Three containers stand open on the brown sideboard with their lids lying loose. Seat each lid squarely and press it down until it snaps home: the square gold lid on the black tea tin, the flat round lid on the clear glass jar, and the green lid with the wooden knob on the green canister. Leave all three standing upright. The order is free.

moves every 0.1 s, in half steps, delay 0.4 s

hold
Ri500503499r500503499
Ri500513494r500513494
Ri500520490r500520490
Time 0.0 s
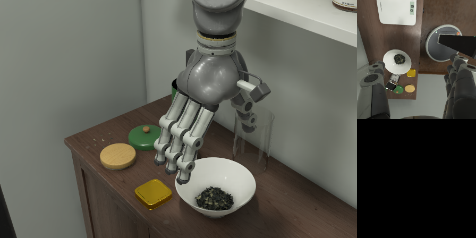C534 R515615404500600500422500437152t500408676i530590678m500590678r470590678e432493394

Ri500528482r500528482
Ri500522485r500522485
Ri500515489r500515489
Ri500508494r500508494
hold
Rt500501500m500499500
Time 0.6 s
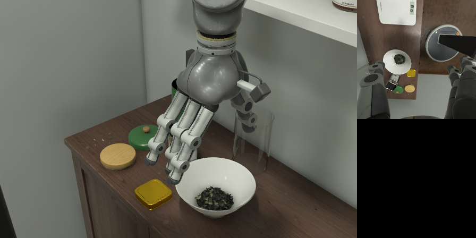C534 R515615404500600500422500437152t500407676i530613666m500590678r470613666e432493393

R485500504500494500500t500509500m500491500
R460500514501486503500t500512500m500488500
R433504525504466505500t500511500m500489500
R418512537506444506500t500509499m500490499
R419520547506428509500t500508499m500490499
R430526555504422512500t500507500m500496500
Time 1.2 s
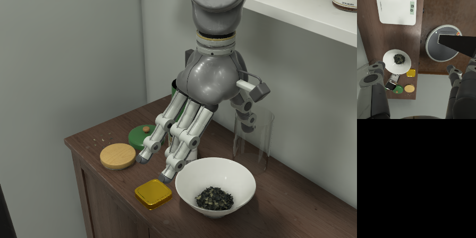C534 R514615404500600500423500436152t500409676i530624658m500588679r470624658e431493393

R444532559503420514500t500507500m500496500
R456538559502418516500t500499501m500492501
R466540559500418514500t500508502i500497502m500476501r500497502
R473540559498420513500t500502500i500501499m500500499r500501499e534528546
R476540558498420513500t500506500i500501499m500496500r500501499
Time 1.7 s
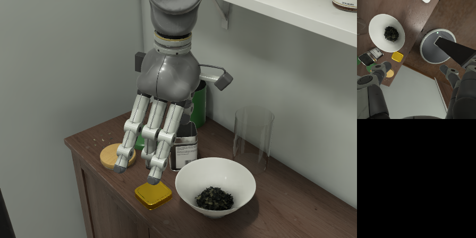C534 R493619415493600502468499405122t500425676i530624658m500570678r470624658e425490388

R477540557497418512500t500500498i500503497m500512499r500503497
R477540557493418510500i500505496r500505496
R475538556492420509500
R475538556490420508500
R476538554489420505500
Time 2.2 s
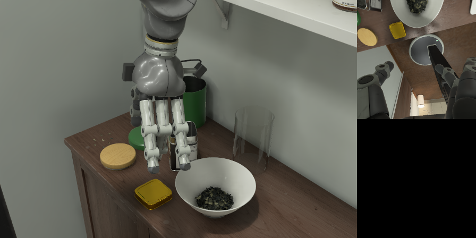C534 R484630431482598490545499410108t500430677i530621661m500561679r470621661e432497401

R474538554489420502500m500501500
R474538554487418501500e481532547
R472538553488418499500
R475538553489420498500
R472540553489420495500
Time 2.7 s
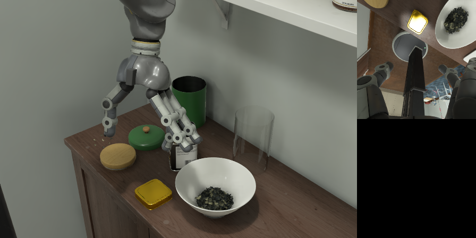C534 R477641446490595469595499469115t500429676i530623658m500568678r470623658e433507417

R469540554488418492500
R470542557492418490500
R470544557493420488500e444522530
R467546557493420488500
R468548563496418488500
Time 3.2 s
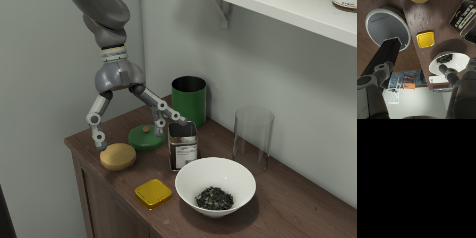C534 R471652460519590461589500545115t500430675i530623658m500568678r470623658e425516430

R466554566499420487500
R464556569501424488500
R468554563501440491500
R478550548502462494500
R487538530503482495500
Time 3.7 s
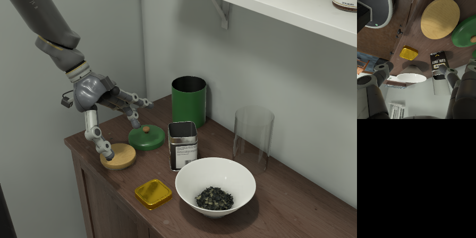C534 R463664477551584483531500595115t500430675i530623658m500568678r470623658e409523438

R496526514504494498500
R498514506
hold
hold
hold
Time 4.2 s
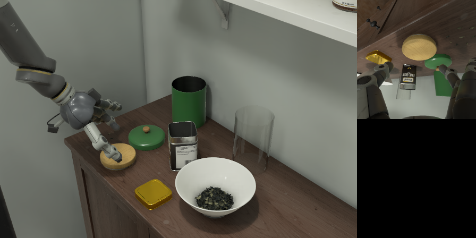C534 R455678492560580509484501599115t500430675i530623658m500568678r470623658e393535446

R500514500e508510506
R502532501502502501500e508524513
R503544502e499536516
R502546501e493540517
R498532499e492530512
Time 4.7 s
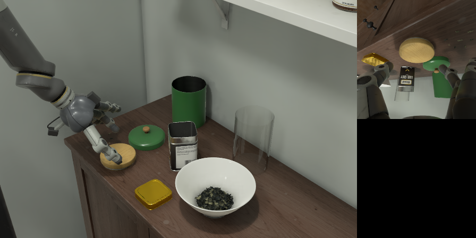C534 R455680493560580510484499599115t500430675i530623658m500568678r470623658e392537446

R500518500e494516506
R500506500e499506502
hold
hold
R500500500t500505500i500501499m500496500r500501499
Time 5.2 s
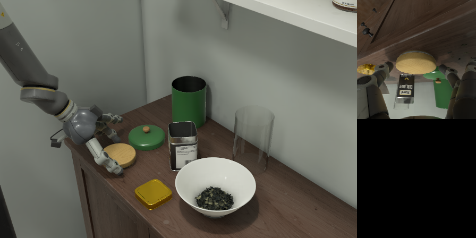C534 R455690494559580510485499599115t500430675i530623658m500568678r470623658e392545450

Rt500513500m500488500
hold
Ri500502498m500488500r500502498
Rt500505500m500495500
Rt500498501i500502498m500491500r500502498
Rt500510501i500499501m500474498r500499501
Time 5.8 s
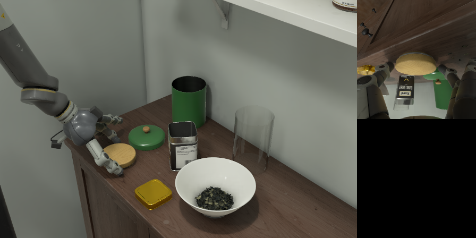C534 R455691494559580510485499599108t500433675i530623659m500565678r470623659e392546451

Rt500522500i500495504m500458493r500495504
Rt500528499i500492506m500458492r500492506
Rt500534496i500491507m500455489r500491507
Rt500534496i500492506m500455489r500492506
Ri500492505r500492505
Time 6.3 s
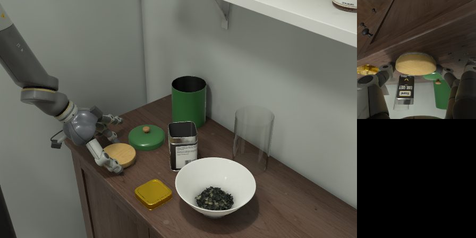C534 R455691494559580510485499599094t500438676i530622660m500555678r470622660e392546451

Rt500532496i500493505m500454489r500493504
Ri500493504r500494503
Ri500492505r500493504
Ri500495503r500492504
Ri500493504r500493504
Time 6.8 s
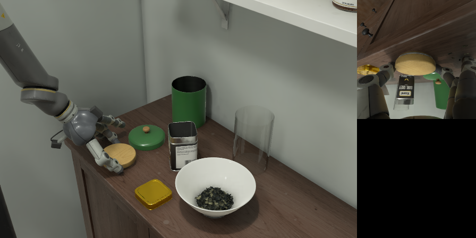C534 R455691494559580510485499599091t500439676i530612667m500553678r470610669e392546450

hold
Rr500496502
Ri500493504
hold
R502488497496500499500
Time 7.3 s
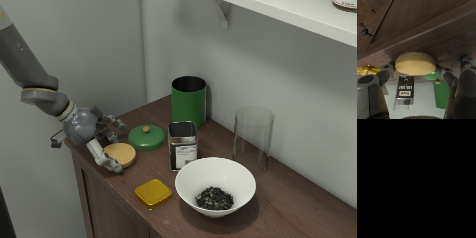C534 R455691494559580511485498599091t500439676i530609669m500553678r470599674e391546450

R505460496496498499500i500493504r500499500
R516432498i500494503
R530414498
R550410497i500496502
R564414497
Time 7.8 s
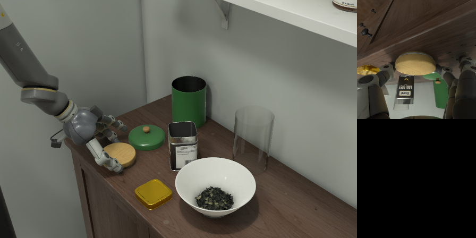C534 R455690494559580510485498599091t500439676i530605672m500553678r470596676e392545450

R574420494i500496501
R575424495
R578430494498498499500
R584438493498494499500
R591446493501486498500
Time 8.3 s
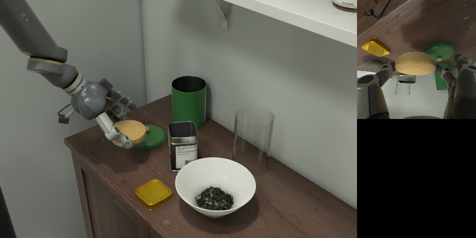C534 R465668493559580510484499599091t500439676i530598675m500553678r470595676e400527442

R598458490501480498500
R602472491500474500500
R605484490500470500500
R608492490502468501500
R608496490502466501500
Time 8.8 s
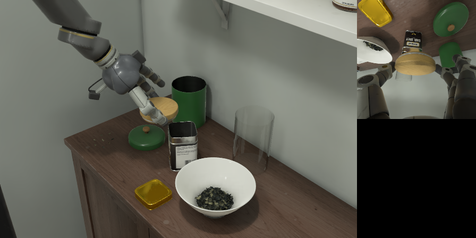C534 R488650492559580513478500598091t500439676i530595676m500553678r470595676e414516432

R608498490501468498500
R609500491501472498500e564528497
R599498496502478501500e562530498
R588498494502486501500
R569498498500492500500
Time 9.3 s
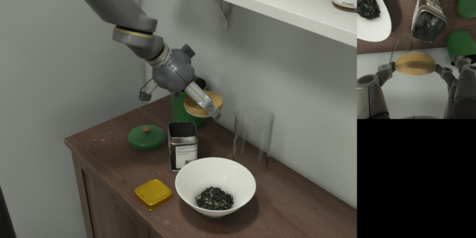C534 R517646489552580529452500588091t500439676i530595676m500553678r470595676e431516428

R552500498
R535504502
R520508499
R508508498
R503506499
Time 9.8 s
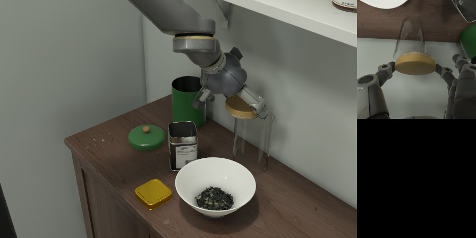C534 R542646487546580538437500578091t500439676i530595676m500553678r470595676e444524428

hold
R499500502
hold
hold
hold
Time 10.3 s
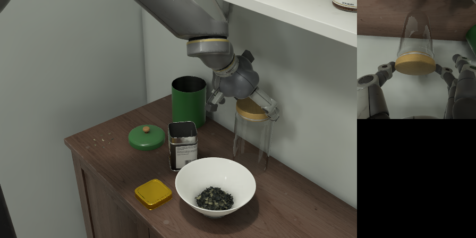C534 R547648487546580538437500578091t500439676i530595676m500553678r470595676e448528429

R500502500
R499506497
R498508496
R499508497
R500508500
R500510500
R498510499
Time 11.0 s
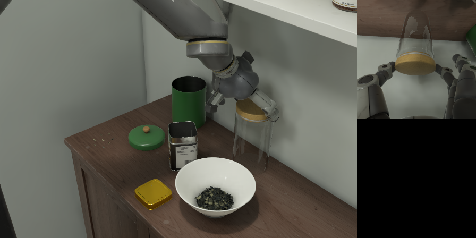C534 R547649487546580538437500578091t500439676i530595676m500553678r470595676e448528429

R499510497
R500510500
R499510502
R498512499
R498516499
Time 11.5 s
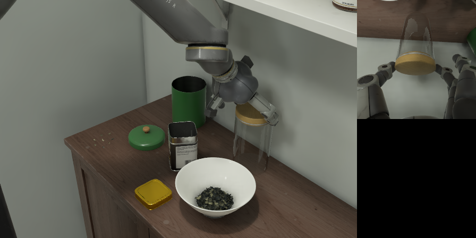C534 R547651487546580538437500578091t500439676i530595676m500553678r470595676e450529429

R498518499
hold
hold
R500512500t500524498m500464494
R500508500t500508500m500487500
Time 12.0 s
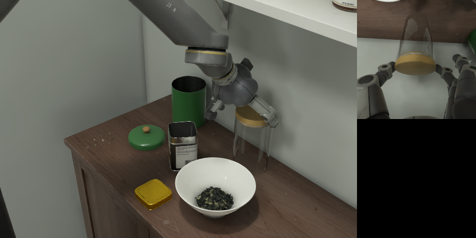C534 R547653487547580538437500578091t500439676i530595676m500553678r470595676e451529428

R500504500t500499500m500501500
R500498500t500498500m500502500
R500486500t500497500m500503500
R500472500t500496500m500503500
R498466499t500489501i500513493m500514500r500514492
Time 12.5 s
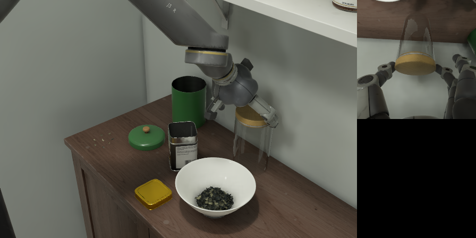C534 R547652487547580538437500577092t500438676i530595676m500554678r470595676e451529428

R500468500500500500500t500489500i500520489m500512500r500517491
R500482500t500493500i500518490r500517490
R500494500t500499500i500517488r500515490
Rt500503500i500511492r500513490
Ri500509493r500510492
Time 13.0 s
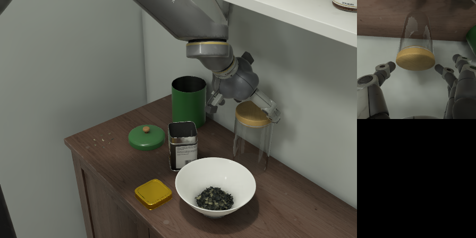C534 R547648487546580538437500577103t500433676i530597675m500560678r470597675e448527429

Rt500500499i500506496m500499500r500507494
R484500492t500505499m500491500
R460500481t500506500m500499500
R446498474t500508501i500498502m500488501r500498502
R441500470t500502500i500501499m500497500r500501500e471466486
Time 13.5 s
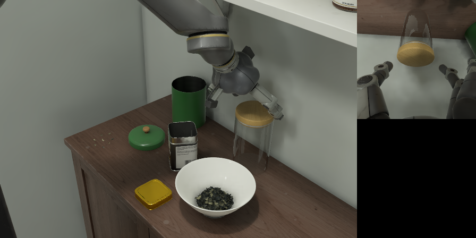C534 R547645487546580538437500577117t500428676i530622659m500569678r470621660e446526429

R439504469t500501500i500501499m500496500e447480511
R432504469t500501499m500499499e435482519
R420500461t500503500e424480517
R409500452t500504500e416478514
R404500453t500507500i500501499m500490500r500499501e415478509
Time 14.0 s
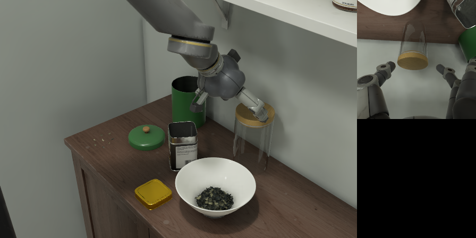C534 R537645482547580538437500578102t500434676i530623658m500560679r470623658e443519424

R404504456499500502500t500516500i500498502m500475498r500496504e423482504
R407514455498500503500t500502500i500502498m500498500r500499500e431488502
R412524456497500505500m500509500r500501499e438496507
R415540458495500504500e444510516
R420556461495500504500e451528530
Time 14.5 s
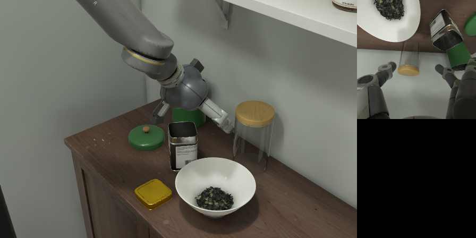C534 R515645471546580539437499577096t500438676i530623659m500557678r470625657e422513428

R431570466497500505500i500504497e462546542
R441580470496500507500m500501500e471560551
R447586475i500502498e476572554
R456582480498500503500e481574550
R469572485
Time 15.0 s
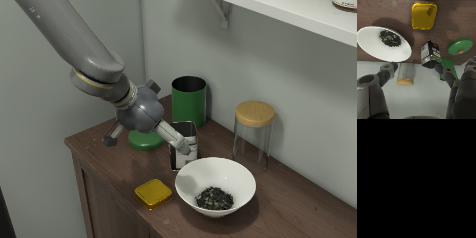C534 R491653459544582537436499577094t500440676i530622659m500558678r470625657e405515432

R483554493
R494536498499498502500
R500520500
R502508501
hold
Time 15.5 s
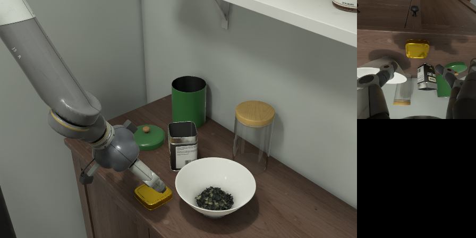C534 R478675452541584534437499578095t500440676i530625657m500559678r470625657e398534445

hold
R506514506500502500500
R513532513
R518544517498502499500
R521546516
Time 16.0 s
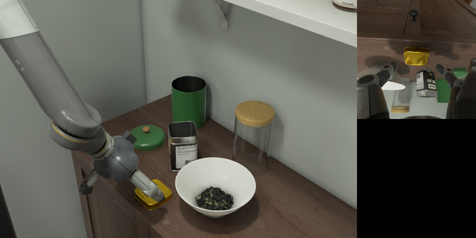C534 R477680452540585534436499577095t500440676i530625657m500559678r470625657e399539448

R514534512
R508518506
R503506502
hold
Rt500499500
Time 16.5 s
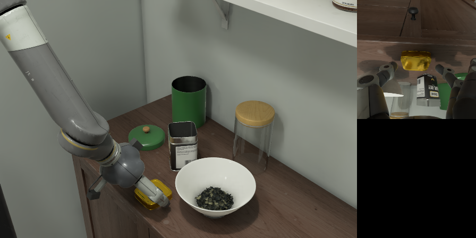C534 R481689455541585533437500578095t500440676i530625657m500559678r470625657e401548452

hold
Rt500504500m500495501
Rt500511500m500487500
hold
R500502500t500509500m500488500
Rt500509500m500495500
Rt500509499i500497503m500485498r500497502
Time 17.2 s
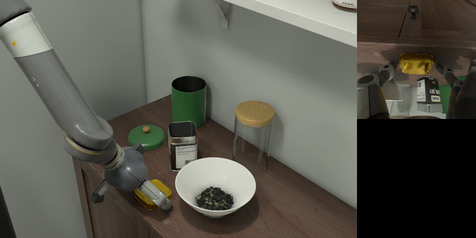C534 R482691456541585533437500578095t500440676i530625657m500559678r470625657e402550453

Rt500519497i500493506m500469493r500494505
Rt500528494i500493506m500455487r500493506
Rt500528495i500492506m500457488r500492506
Rt500531494i500492506m500455487r500492506
Ri500492506r500492506
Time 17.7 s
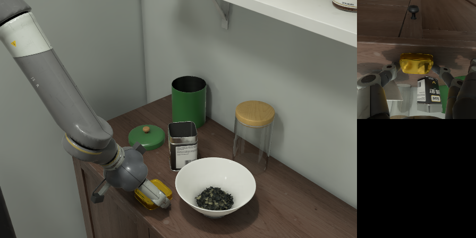C534 R482691456541585533437500578077t500448676i530625657m500548678r470624657e402550453

Ri500492505r500492505
Ri500492505r500492505
R498498499i500492505r500492505
R492478494500500500500i500492505r500492505
R482454491i500492505r500492505
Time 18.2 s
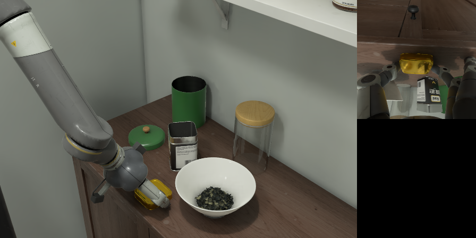C534 R482691456541585533437500578075t500449676i530616665m500546677r470613666e402550453

R474432500500506500500i500492505r500493503
R470418513500516500500i500492505r500496502
R470418535500524500500i500492504r500497501
R477424552498530499500r500497501
R493434565498534499500
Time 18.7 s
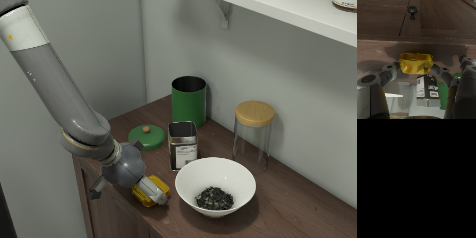C534 R480686455541585534437499578075t500449676i530606670m500546677r470601673e401545451

R510444572500534500500i500497501
R533458573500534500500
R555472570500534500500
R570486565500530500500
R577494558500526500500
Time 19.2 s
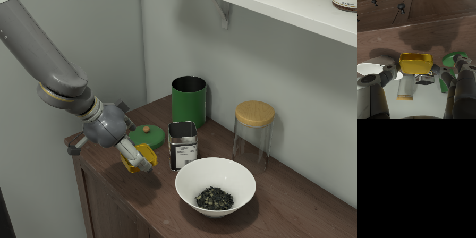C534 R474666465547585524456499590075t500449676i530597675m500546677r470595676e390523438

R570496546500518500500
R559498537500508500500
R546502528
R533504522
R520506513
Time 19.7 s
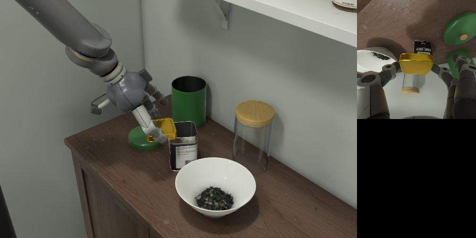C534 R489659483552585508485500599074t500449676i530595676m500547677r470594676e400525440

R510508507
R503508502
hold
R500502500
hold
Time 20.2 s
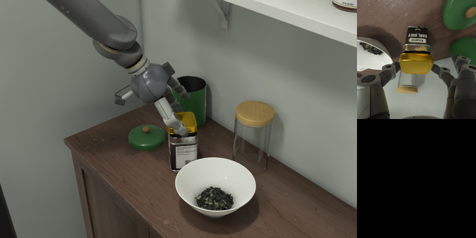C534 R500660490552585506489500599074t500449676i530595676m500547677r470594676e410530443

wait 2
R499502497500502500500
R499506497
R500510500
R500510500
R500510500
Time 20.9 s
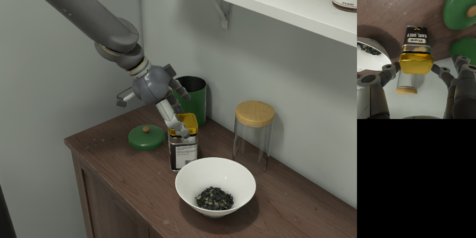C534 R501661491552585507488500599074t500449676i530595676m500547677r470594676e411531444

R500508500
R500508500
R500510500
R500510500
R500510500
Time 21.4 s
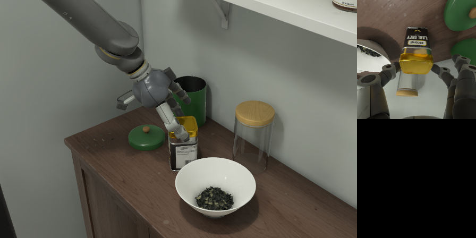C534 R501664491552585506489500599074t500449676i530595676m500547677r470594676e411533445

R498510499
R498510499
R500508500
R500512500
R500516500
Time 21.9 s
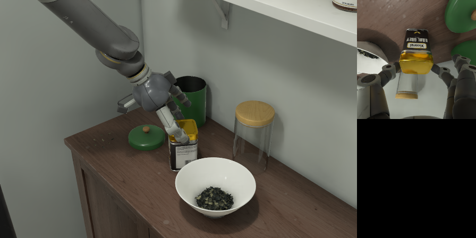C534 R501666491552585506489500599074t500449676i530595676m500547677r470594676e411535446

R500520500
R498520499
hold
hold
R500514500t500515498m500476496
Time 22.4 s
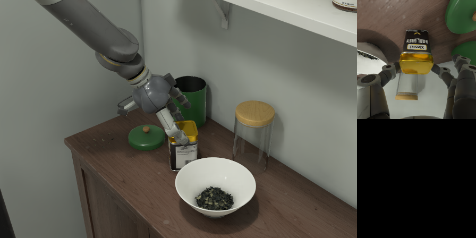C534 R501667491553585506489499599074t500449676i530595676m500547677r470594676e411536447

R500508500t500499500m500499500
R500504500t500499500m500501500
R501498498t500498500m500503500
R501484498
R500472500
R500466500t500499501
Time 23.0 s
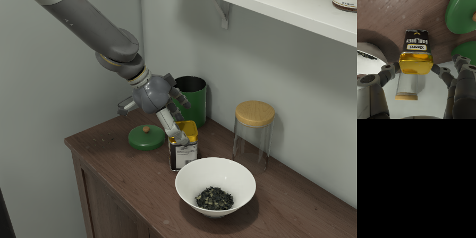C534 R501667491553585506489499599077t500447676i530595676m500548677r470594676e411536446

R500468500t500495501i500514493m500509501r500514493
R500480500t500494500i500520489r500517491
Ri500522486r500517490
Rt500499500i500516489r500516489
R500500500t500499500i500512491r500514490
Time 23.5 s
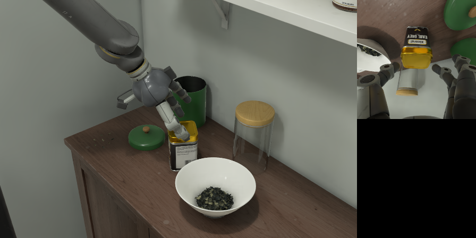C534 R501662491552585506489499599081t500446676i530595676m500550677r470594676e411532444

Rr500511492
Rt500499500i500504497r500506495
R494500506500498500500t500501500m500495500
R480500520501490498500t500509500i500501499m500489500r500501499
R461500537501476496500t500511500m500489500
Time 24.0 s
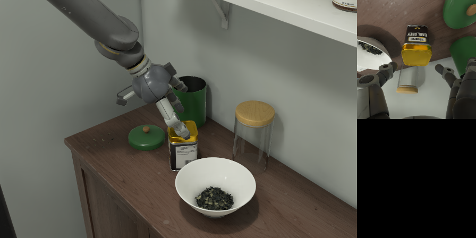C534 R501660491552585506489500599095t500440676i530622659m500558678r470621660e411530443

R445500550503452492500m500488500
R440500558504436491500t500508500m500488500
R437504559504436491500t500510500m500488500
R435514562504448493500t500511500m500488500
R437530562504472498500t500512500m500494500
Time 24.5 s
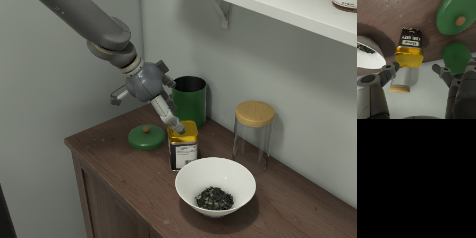C534 R495660497553584514475500597078t500447676i530623659m500549678r470623659e408530443

R447544554503492499500t500511500m500494500
R467552536t500505499i500501499m500492498r500501499
R482550519i500502498m500498500r500502498
R493536507t500506498i500501499m500492498r500501499
R497520501t500515496i500498501m500481494r500499501
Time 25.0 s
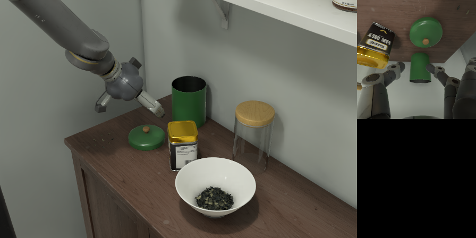C534 R478664514546580538437499578050t500460676i530623659m500534678r470623659e400532444

Rt500500501i500502498m500500501r500503497
R501502498t500499501i500504496m500506502
Ri500505496
Ri500505496m500506501r500504496
R500504500i500505496
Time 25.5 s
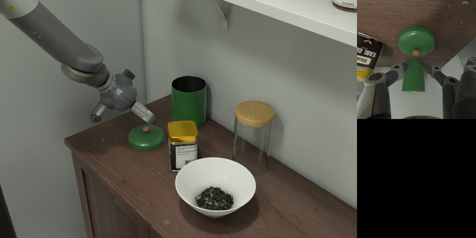C534 R474674517546580538437499578025t500471674i530620661m500520675r470621660e395542449

R500518500i500502498
R500534500498498499500
R500546500
R500546500500500500500
R500532500
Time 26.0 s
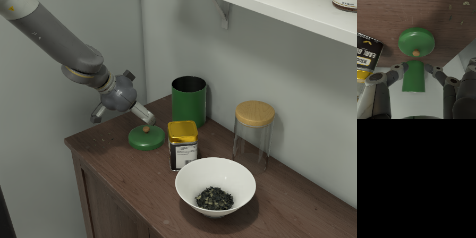C534 R474675517546580539437499578039t500468676i530624658m500530678r470622659e395543450

R500516500
hold
hold
Rt500505500m500494500r500503497
Rt500511500m500488500
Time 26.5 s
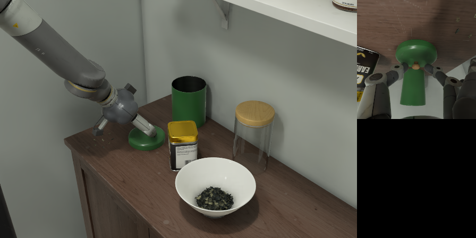C534 R474685518547580538437500578039t500468676i530625657m500530678r470622659e394552453

Rt500511500
Rt500506500m500493499r500503497
Rt500514496i500496503m500478492r500501499
Rt500524490i500493506m500462483r500498502
Rt500530487i500493506m500455477r500494505
Ri500492506m500463481r500492506
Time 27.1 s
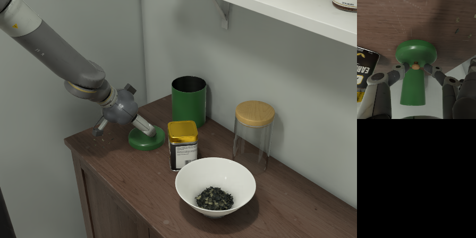C534 R474685517546580539437499577033t500472677i530625657m500528680r470621660e394553453

Rt500521491i500492506m500470485r500492506
Rt500523490i500492506m500467483r500493505
Ri500492505r500494504
R498498499i500492505
R498472499i500492505r500496502
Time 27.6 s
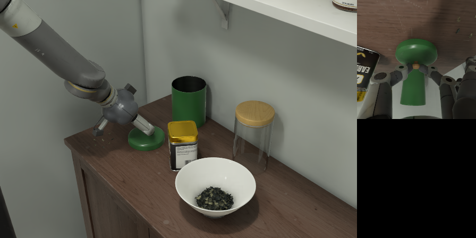C534 R474685517547580538437500577012t500480674i530617663m500515675r470616665e393553453

R500440500i500492505r500497502
R503414499t500520492i500492504m500471486r500496502
R503406499t500519492i500495502m500472487r500495503
R502402501t500522491m500469484r500497501
R508404506t500523490i500497501m500466482r500497501
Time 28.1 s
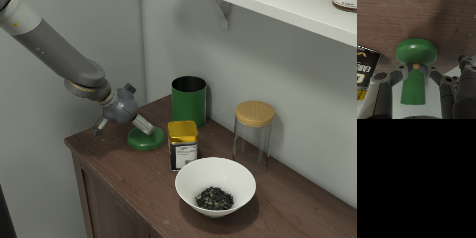C534 R474683517546580538437500577012t500480674i530605671m500515676r470607671e394550452

R527414520i500497501r500498501
R548432536t500524489m500465481r500496502
R565458550r500496502
R574478559
R577490558
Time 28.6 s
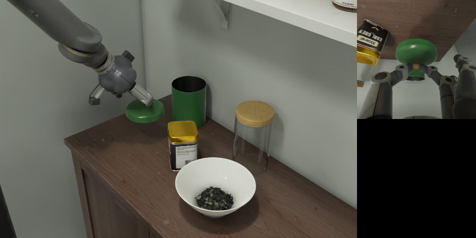C534 R475658518546580539437500577012t500480674i530597675m500516676r470601674e398529443

R575496557502500501500r500498501
R565500550
R554500541
R541502532
R528504523
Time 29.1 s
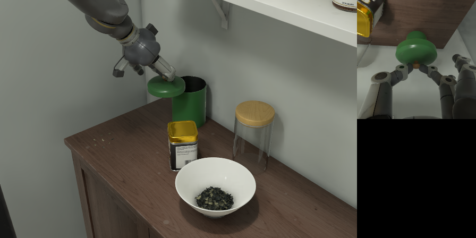C534 R492647531547580538437500578012t500480674i530595676m500515676r470597676e418529441

R516508513
R506510506
R503506502
hold
hold
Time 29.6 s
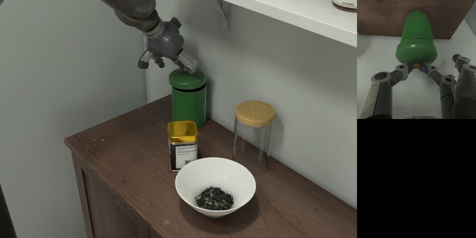C534 R506648542546580538437500578012t500480674i530595676m500515676r470596676e432539444

R498500499
hold
hold
R500502500
R500506500
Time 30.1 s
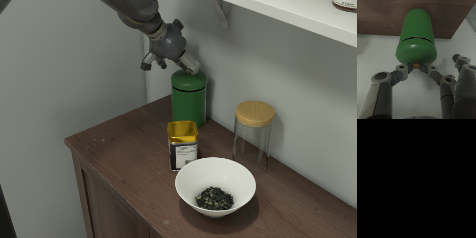C534 R507650543546580538437499578012t500480674i530595676m500515676r470596676e433541444

R498508499
R498510499
R500510500
R500510500
R500508500
R498510499t500521491i500499501m500470485r500499500
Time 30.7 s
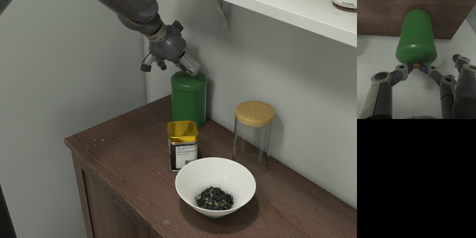C534 R507651543546580538437499578012t500480674i530595676m500515676r470596676e433542444

R498510499t500516494i500496502m500477490r500497501
R500510500t500510497i500495502m500485495r500496501
R500510500i500498501
R498514499t500512496i500501500m500482493r500499500
R500516500t500515494i500503499m500478490r500502499
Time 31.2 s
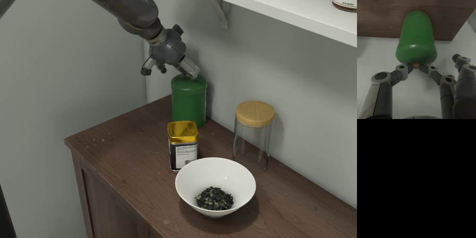C534 R507654543546580538437499578012t500480674i530595676m500515676r470595676e433543445

Rt500518493m500474488
Rt500521491m500470485r500502499
Rt500523490m500467483
Rt500525489m500465481
Rt500516493m500476489
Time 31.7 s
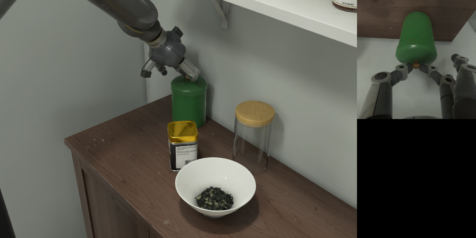C534 R507655543547580539437499578013t500480675i530593677m500516676r470592677e433544446

R500510500t500504499m500494498
R500506500t500499500m500501500
R500502500t500497500m500502500
R500496500t500496500m500503500
R500484500t500494500i500504498m500506500r500504499
R497470493t500490500i500516491m500512501r500517491
R485460471i500517491r500520489
R474460449i500516490r500519488
R466470432t500497501i500515489m500503501r500515489
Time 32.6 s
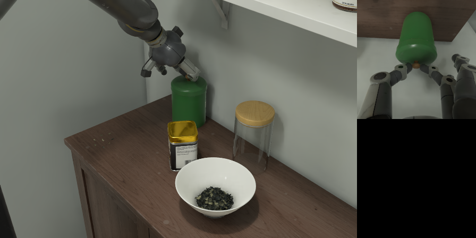C534 R507654543546580538437499578018t500477675i530594677m500518676r470594676e433544445

R465478426i500514490r500511491
R463482425r500508494
R462484424i500506495
R462484424
R465486429
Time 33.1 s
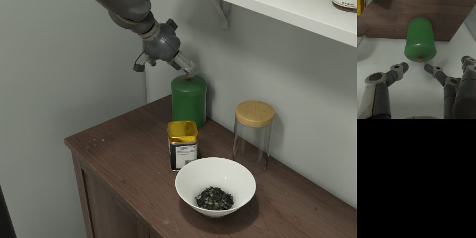C534 R502646533546580539437499577038t500468675i530613666m500530677r470616664e427530440

R475490447
R483494467
R493498486r500500499
hold
Rr500501499
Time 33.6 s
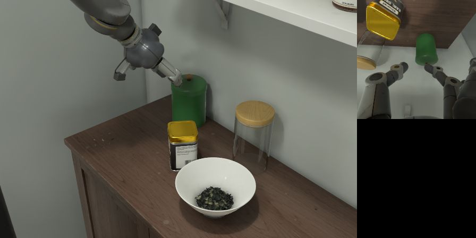C534 R492641512546580539436499577040t500467676i530624657m500530678r470624657e415516432

hold
hold
hold
hold
hold
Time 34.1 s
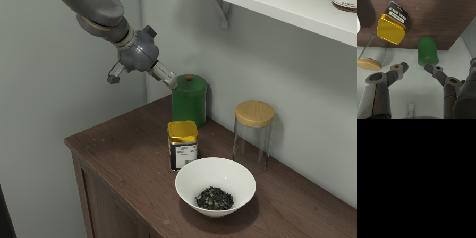C534 R490640508546580539437499578040t500467676i530624657m500530678r470624657e412514430

hold
hold
hold
hold
hold
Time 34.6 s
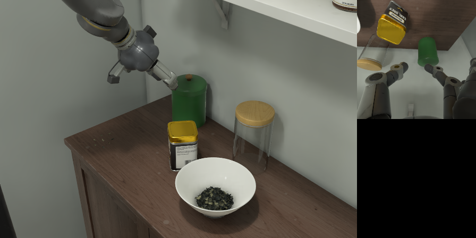C534 R490640508546580538437499578040t500467676i530624657m500530678r470625657e412514430

hold
hold
hold
hold
hold
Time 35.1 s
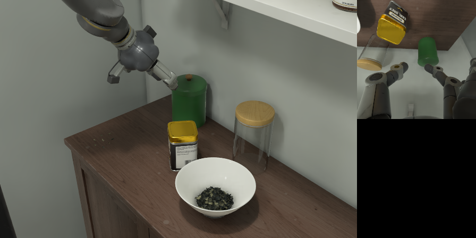C534 R490640508546580538437499578040t500467676i530624657m500530678r470625657e412514430

done
